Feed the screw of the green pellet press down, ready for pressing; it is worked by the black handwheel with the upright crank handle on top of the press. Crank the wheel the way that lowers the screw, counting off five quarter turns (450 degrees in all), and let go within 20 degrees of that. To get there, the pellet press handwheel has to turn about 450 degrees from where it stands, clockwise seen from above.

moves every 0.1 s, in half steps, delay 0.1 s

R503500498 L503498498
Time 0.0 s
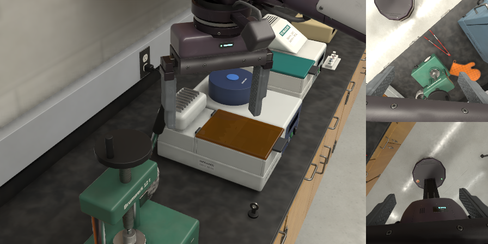C534 R630594394500600500596500528110e704554386 L512584379500600500404500471110e587553350

L501500502498504501500
L496506505497512502500
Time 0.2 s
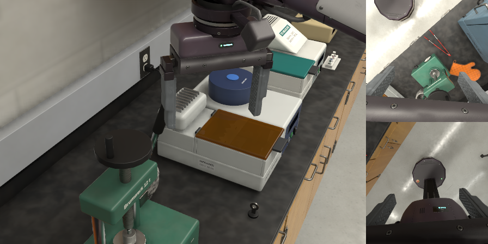C534 R630594394501600500596500528110e704554386 L511584379500600500404500472110e586553350

R504498499 L490510513496522505500
L485514519493530508500
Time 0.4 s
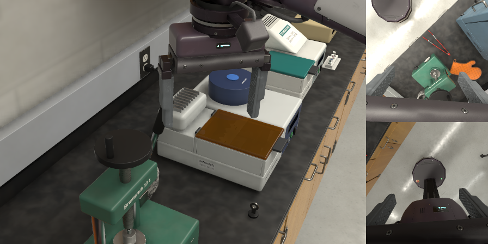C534 R630594394501600500596500528110e704554386 L510585380499600499403499478110e586553350

L482518522492534509500
L482518522492534509500
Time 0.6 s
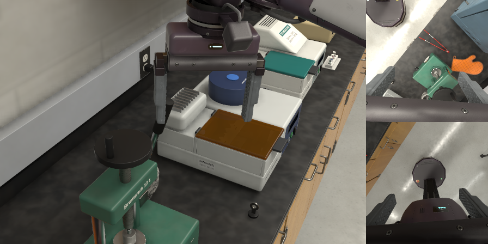C534 R630594394501600500596499528110e704554386 L508587382495600496401495490110e585554351

L482516522492534509500
L482516522492536509500
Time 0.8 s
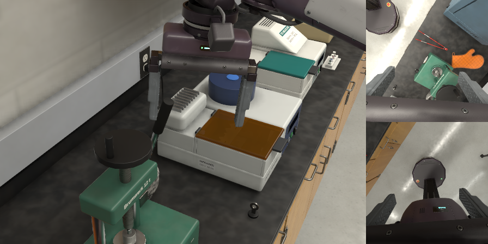C534 R630594394501600500596500528110e704554386 L505589385492599493400492503110e584554351

L482516522493536508500
L480516523493534508500
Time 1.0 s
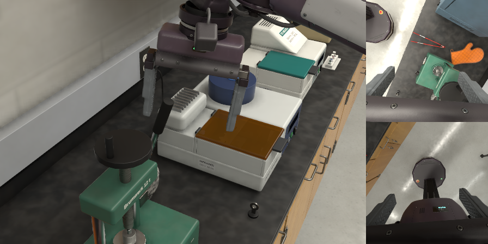C534 R630594394501600500596500528110e704554386 L503591388488599492402489518110e582554352

L481518525492534509500
L481518525492534509500
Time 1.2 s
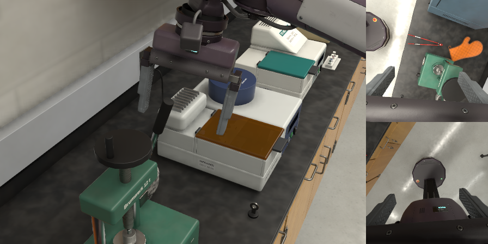C534 R630594394501600500596500528110e704554386 L500593391484598490406487531110e581555352

L480516523492534509500e495500496
L481516525493536511500e499496493
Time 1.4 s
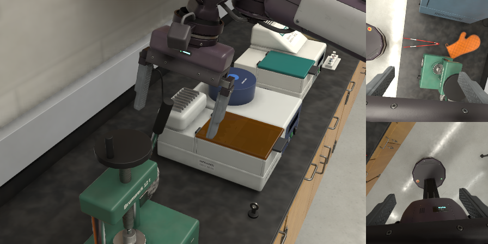C534 R630594394501600500596500528110e704554386 L497595394479597489411486544110e580555353

L483514523495534509500e499500498
L482514522493534508500e496504505
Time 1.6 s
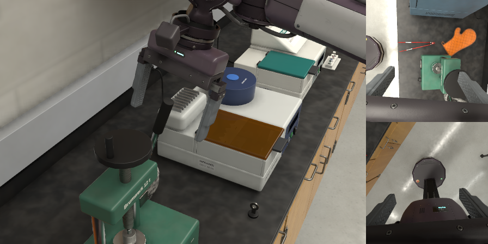C534 R630594394501600500596500528110e704554386 L495597397474596490419484556110e580555352

L482516522492534509500
L480518526492534509500
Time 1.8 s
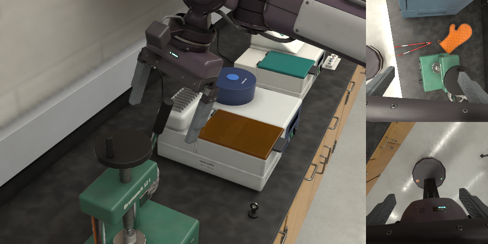C534 R630594394501600500596500528110e704554386 L492599399471595490427484567110e580555352

L481518528493536508500
L481516525493536508500
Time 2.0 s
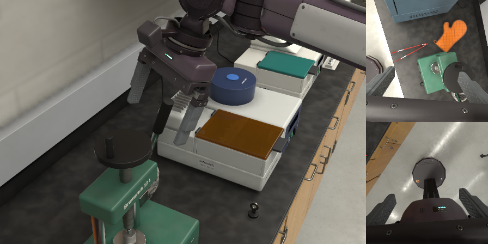C534 R630594394501600500596500528110e704554386 L490601403467594491437485576110e580555353

L483516523492534509500
L483516523493534511500e501508517
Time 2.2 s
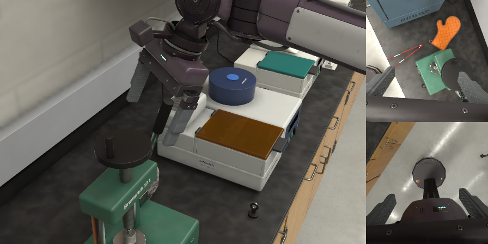C534 R630594394501600500596499528110e704554386 L487603406463593493449486585110e579556353

L481514525495536509500e502508519
L482514526493534508500e497512522
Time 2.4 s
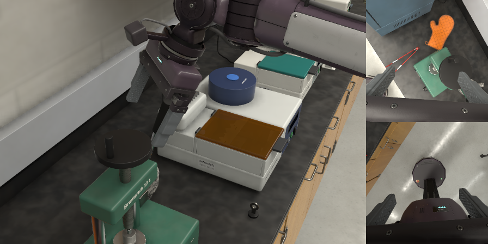C534 R630594394501600500596499528110e704554386 L485606409459591496461487591110e580556355

L482516526492534509500e494514525
L481516528492536509500e494516525
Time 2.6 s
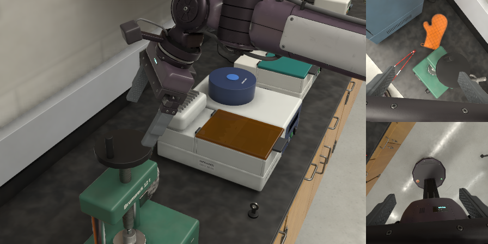C534 R630594394501600500596500528110e704554386 L482608412456590498474489596110e580557357

L481516525493534508500e492520526
L481516525493534508500e491520527
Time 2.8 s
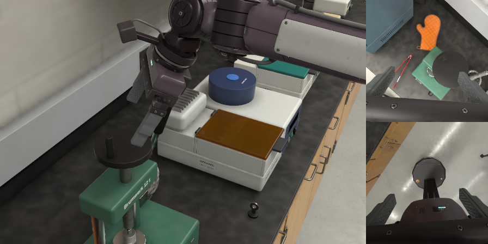C534 R630594394501600500596500528110e704554386 L480610415453588502488492599110e579559359

L482516526492534509500
L482514526492536509500
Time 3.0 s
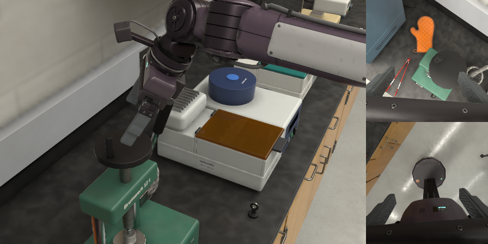C534 R630594394501600500596500528110e704554386 L477612418451587505501495600110e579561362

L486512521495530506500
L491508517496522505500
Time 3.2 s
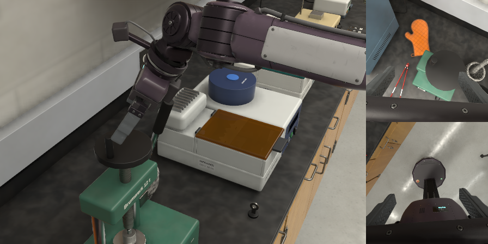C534 R630594394501600500596500528110e704554386 L475614421449586509515498599110e577562364

L496506508498514504500
hold
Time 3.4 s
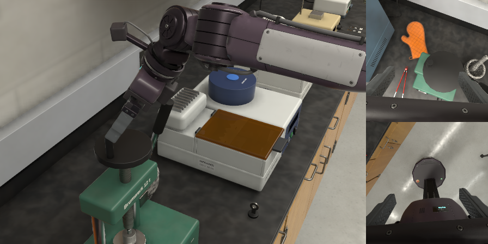C534 R630594394501600500596499528110e704554386 L474615423449585512522500598110e576563365

hold
L504496499
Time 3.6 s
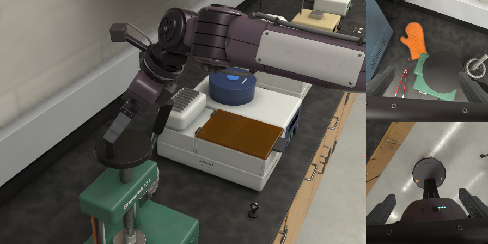C534 R630594394501600500596499528110e704554386 L473615423448585512523500597110e576563365

hold
L503498498
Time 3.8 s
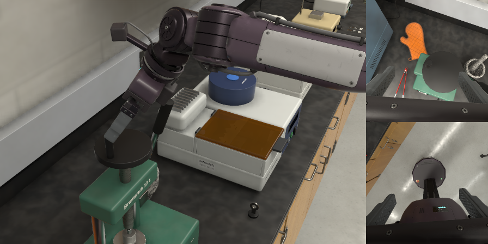C534 R630594394501600500596500528110e704554386 L474615423448585512523500597110e576563365

hold
hold
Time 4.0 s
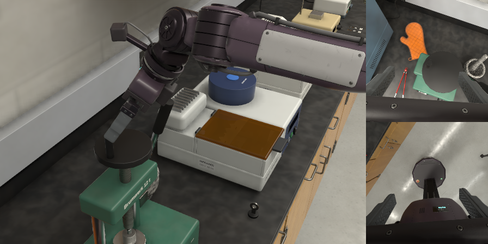C534 R630594394501600500596500528110e704554386 L473615423448585512523500597110e576564365

L506496495
L508494494
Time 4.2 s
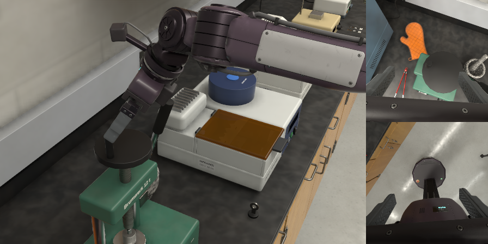C534 R630594394501600500596499528110e704554386 L473615423449585512523500597110e576564365

hold
hold
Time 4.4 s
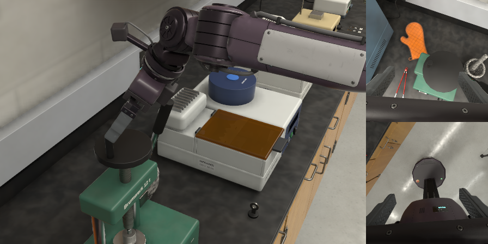C534 R630594394501600500596499528110e704554386 L474615423448585512523500597110e577563365

hold
L494516502500500500460
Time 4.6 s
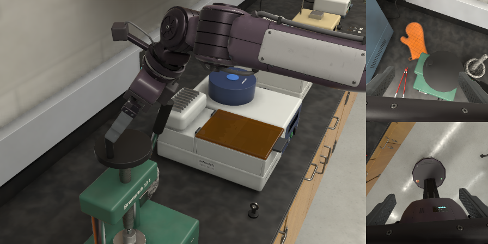C534 R630594394501600500596500528110e704554386 L474614423448585512523500597110e577563365

R503500498 L486534505500500500460
L476550508500500500460
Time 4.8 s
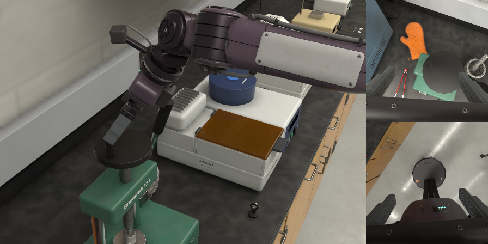C534 R630594394501600500596500528110e704554386 L473617423449585512523500597110e576564365

L471562512
L473560511498500501460
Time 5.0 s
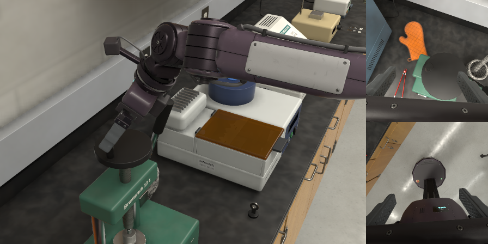C534 R630594394501600500596500528110e704554386 L469623424449585512523500597099e573566367

L477548510500500503460
L486534505501500502460
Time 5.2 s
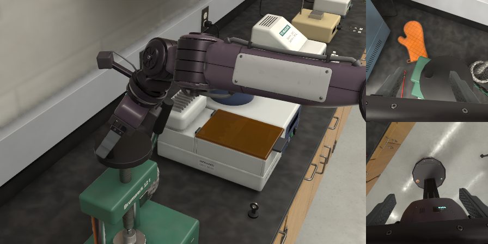C534 R629594394501600500596499528110e704554386 L466630426449585511523501597070e570570370

L494522502500500500462
L499510498
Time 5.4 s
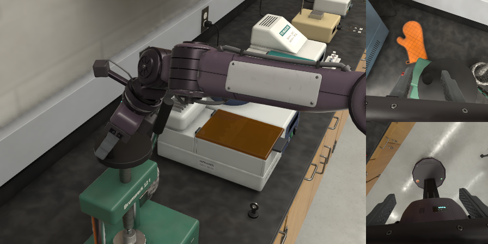C534 R629594394501600500596499528110e704554386 L464634427448585511523501597041e568572371

L502500499
hold
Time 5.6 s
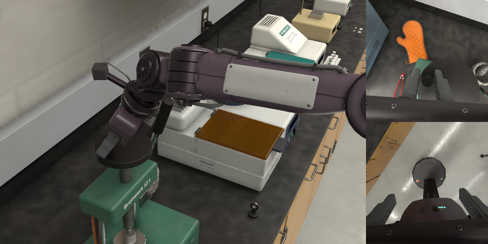C534 R630594394501600500596500528110e704554386 L464635427448585511523501597025e567573371

L504498499501502502488
hold
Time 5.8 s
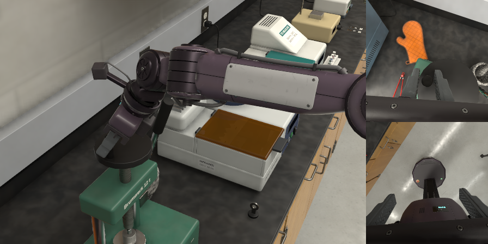C534 R630594394501600500596500528110e704554386 L464635427448585512523501597018e567573371

L502498499500500500500
L494498505
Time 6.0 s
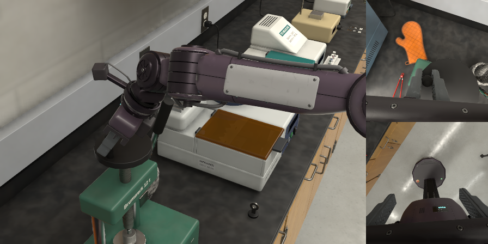C534 R630594394501600500596500528110e704554386 L464635427448585512523500597015e567573371

L484498515500500500497
L476498534
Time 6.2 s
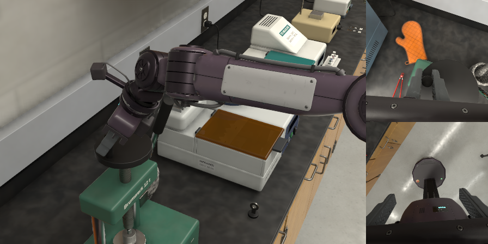C534 R630594394500600500596500528110e704554386 L463635428449585512523500597016e566574371

L474498551
L489498564
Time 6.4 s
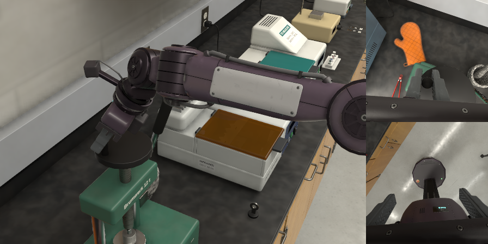C534 R630594393501600500596500528110e704554386 L459635431449585512523500597015e561577372

L511500567
L536498566500500503507
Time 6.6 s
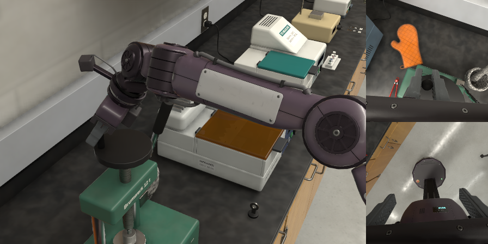C534 R628594393501600500596499528110e704554386 L457635437449585512523500597015e556583373

L552498554498500501506
L563496535e520510520
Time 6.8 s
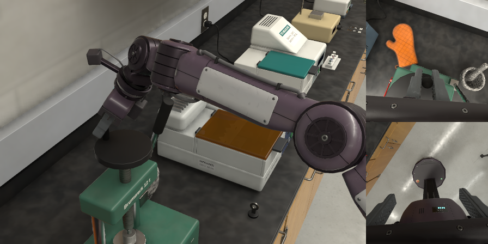C534 R629594394501600500596499528110e705554386 L460636444449585512523500597016e555587375

R505498494 L565496515e540490519
L566496497e555474516
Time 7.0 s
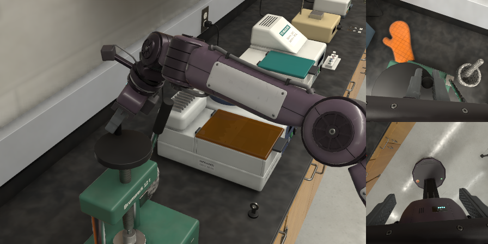C534 R630594394501600500596500528110e705554386 L466636448449585512523500597016e558587377

L565496483e564468511
L559496465
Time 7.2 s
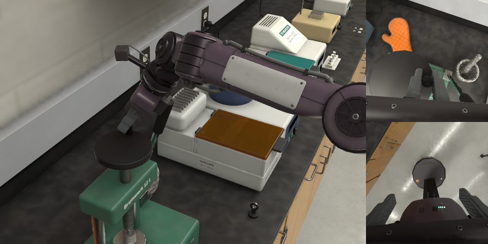C534 R629594394501600500596499528110e705554386 L472636448449585512523500597016e564583378

L549496452
L532496440
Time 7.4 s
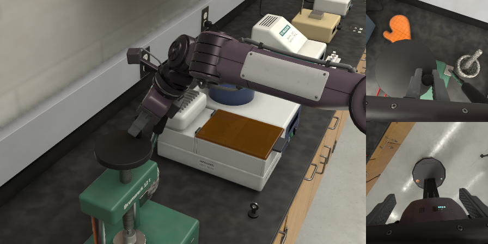C534 R629594394501600500596499528110e705554386 L478636444448585513524500597016e573578379

L513496432
L489496427
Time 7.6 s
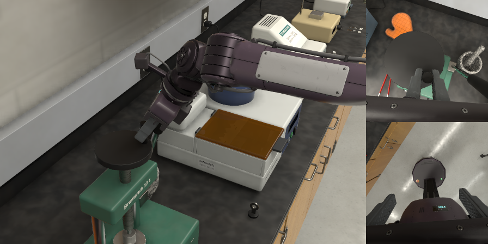C534 R630594394501600499596500528110e705554386 L481636439449585513525500597016e579575378

L468496429
L450498442
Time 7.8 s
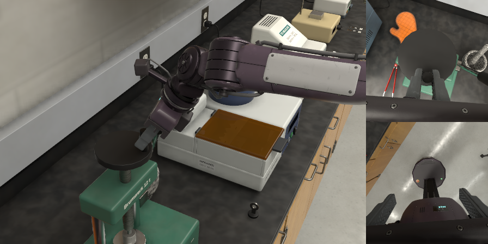C534 R631594394500600500596500528110e704554385 L480636432448585512524501597016e581572376

L437498458
L434498480
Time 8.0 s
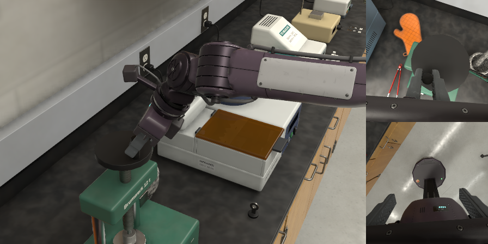C534 R630594394500600500596500528110e704554386 L475636427449585512524500597015e579572375

R500500500 L436500499500498503500
L445500517
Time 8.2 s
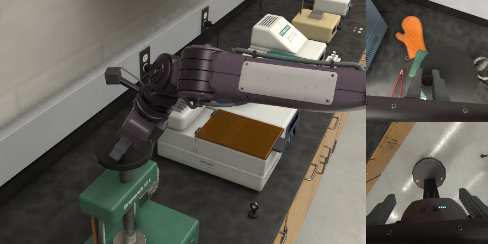C534 R630594393501600500596500528110e704554386 L468636426449585512524500597016e573573374

L452500532
L467500549
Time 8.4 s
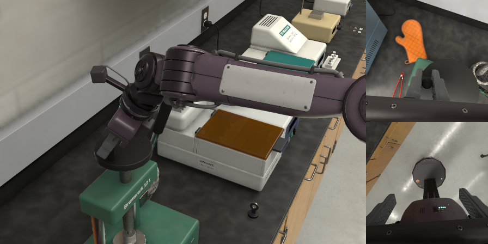C534 R630594393501600500596500528110e704554386 L462636428449585512523500597016e566576374

L482500562
L502500562
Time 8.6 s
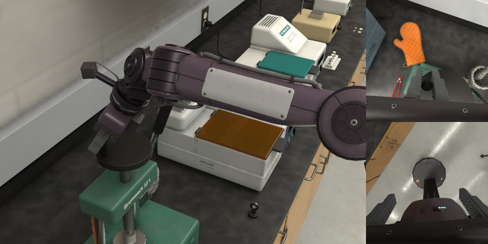C534 R629594393501600500596499528110e704554386 L457636432449585511522500597016e559581373

L517498555
L526498540
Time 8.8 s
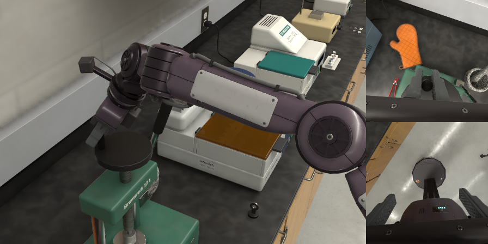C534 R628594393501600500596499528110e704554386 L456637438449585512523500597016e555586374

L527498525
L522496508
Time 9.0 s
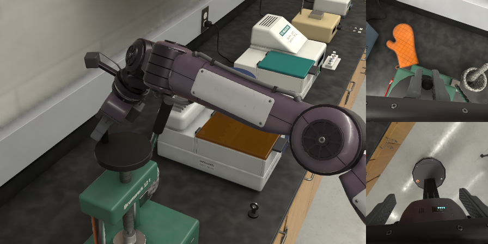C534 R630594395501600500596499528110e705554386 L458637443449585512523500597015e554589375

L511496494
hold
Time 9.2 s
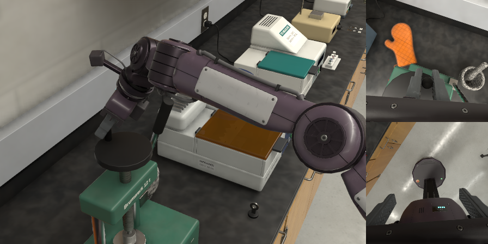C534 R630594394501600500596500528110e705554386 L460637444449585512523500597016e554589375

L507496492
L507496489
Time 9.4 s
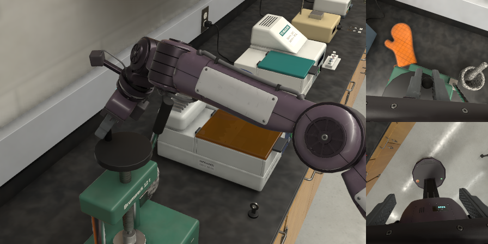C534 R630594394501600500596499528110e705554386 L460637444449585512523500597016e554589376

hold
hold
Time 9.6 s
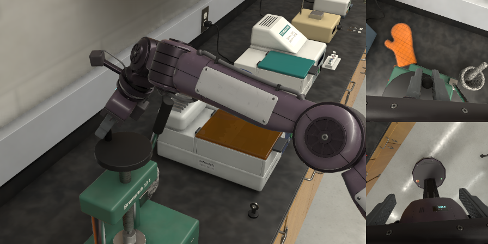C534 R629594394501600500596499528110e705554386 L460637444449585513523500597016e554589375

L507496492500500500500
hold
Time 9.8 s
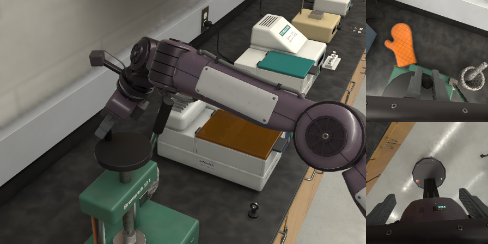C534 R629594394501600500596500528110e705554386 L460637444449585513523500597016e555589375

L508496494
hold
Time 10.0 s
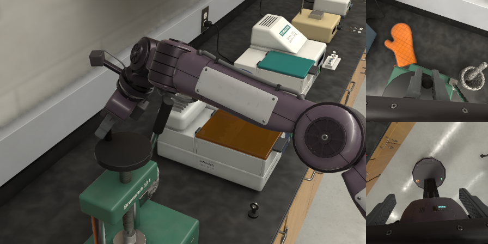C534 R629594394501600500596500528110e704554386 L460637444449585513523500597016e554589375

L507496492500500500517
L507496492
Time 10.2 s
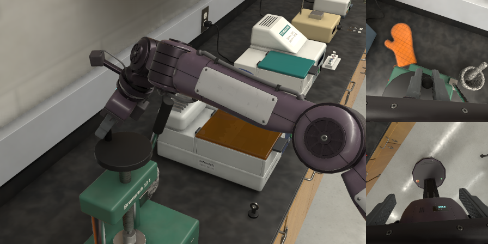C534 R629594394501600500596499528110e704554386 L460637444449585513523500597016e554589375

hold
hold
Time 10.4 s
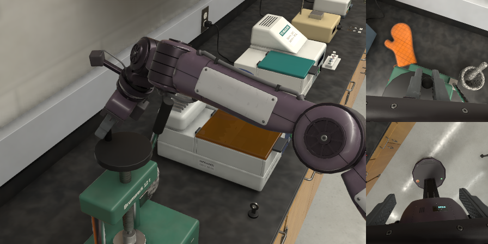C534 R629594394501600500596499528110e705554386 L460637444449585513524500597016e554589375

hold
hold
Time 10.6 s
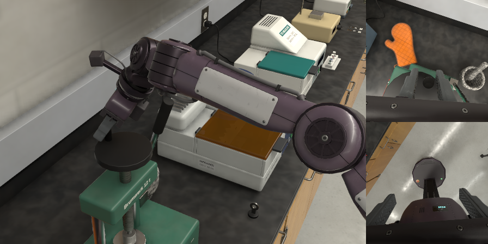C534 R630594394501600500596500528110e705554386 L460637444449585512523500597033e554589375

L506498498500500500540
L511486494498500501540
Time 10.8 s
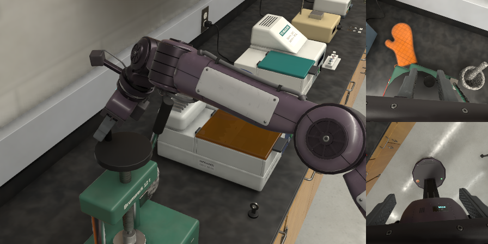C534 R630594393501600500596500528110e704554386 L460636443449585513523500597040e554589375

L520466490498500501540
L534440489500500500540
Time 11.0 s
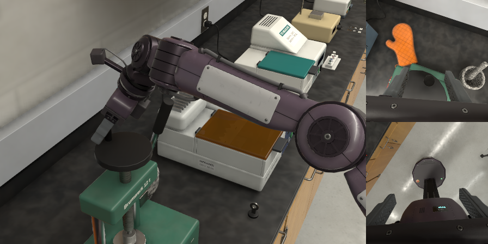C534 R629594394501600500596499528110e704554386 L461635443448585512523501597068e555588375

L545422486500500500534
L546422484
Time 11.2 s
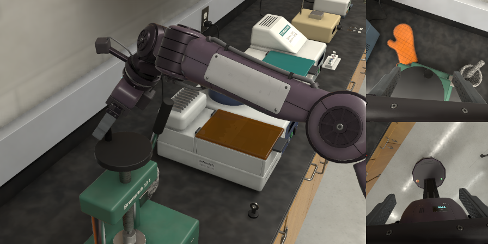C534 R629594394501600500596499528110e704554386 L463630443449585512523500597090e558584375

L540432487
L530450490
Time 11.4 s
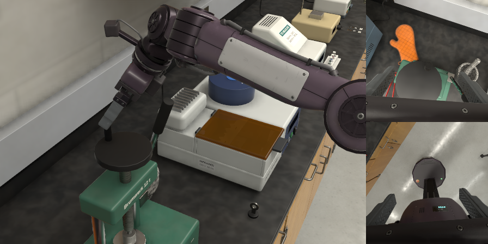C534 R630594394501600500596500528110e705554386 L469619441448585512523500597110e562579373

L521468494
L510482497
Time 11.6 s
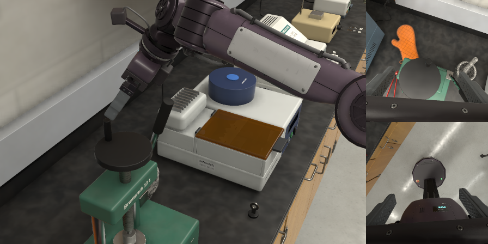C534 R630594394500600500596500528110e704554386 L472614440448585512523500597110e564576372

L506492498
hold
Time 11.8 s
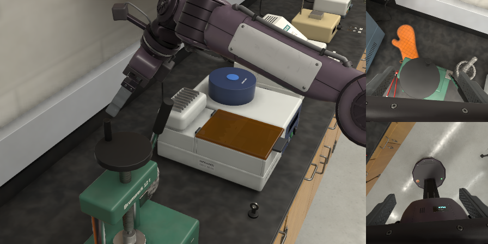C534 R629594394501600500596499528110e704554386 L472613440449585512523501597110e564575371

hold
hold
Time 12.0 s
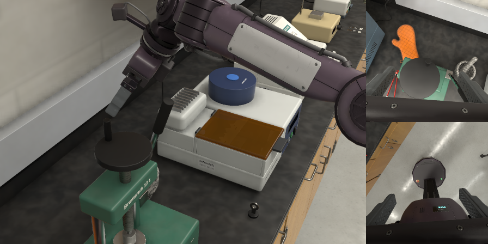C534 R629594394501600500596499528110e704554386 L472613440449585512523501597110e564575371

hold
hold
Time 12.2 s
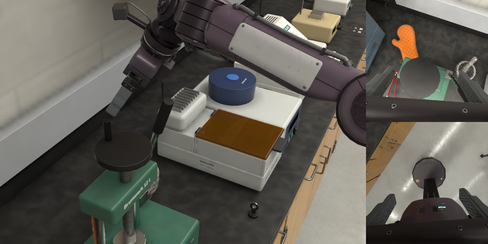C534 R630594394501600500596500528110e704554386 L472613440449585512523501597110e564575371

L505500496
hold
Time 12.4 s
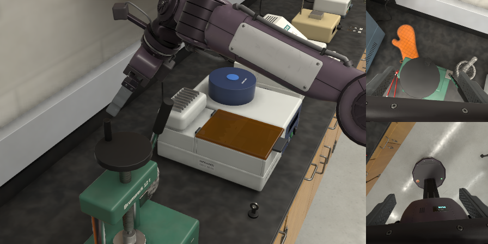C534 R630594394501600500596500528110e704554386 L472613440449585512523501597110e564575371

hold
hold
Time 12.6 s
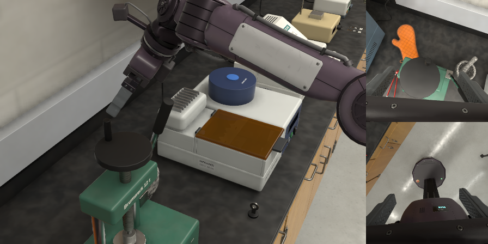C534 R629594394501600500596499528110e704554386 L472613440449585512523501597110e565575371

hold
hold
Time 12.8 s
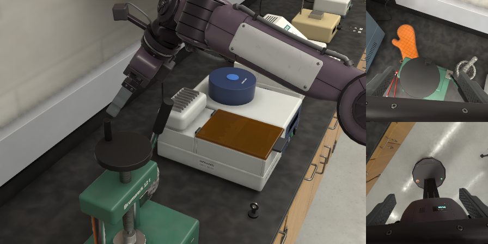C534 R630594394501600500596499528110e704554386 L472613440449585512523501597110e565575371

hold
hold
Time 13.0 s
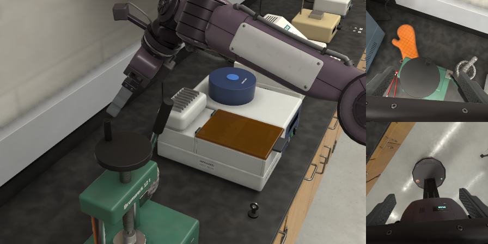C534 R630594394501600500596500528110e704554386 L472613440449585512523501597110e565575371

hold
hold
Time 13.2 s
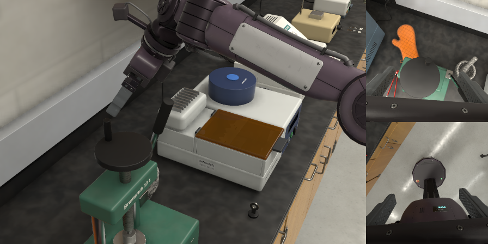C534 R630594394501600500596500528110e704554386 L472613440449585512523501597110e565575371

done
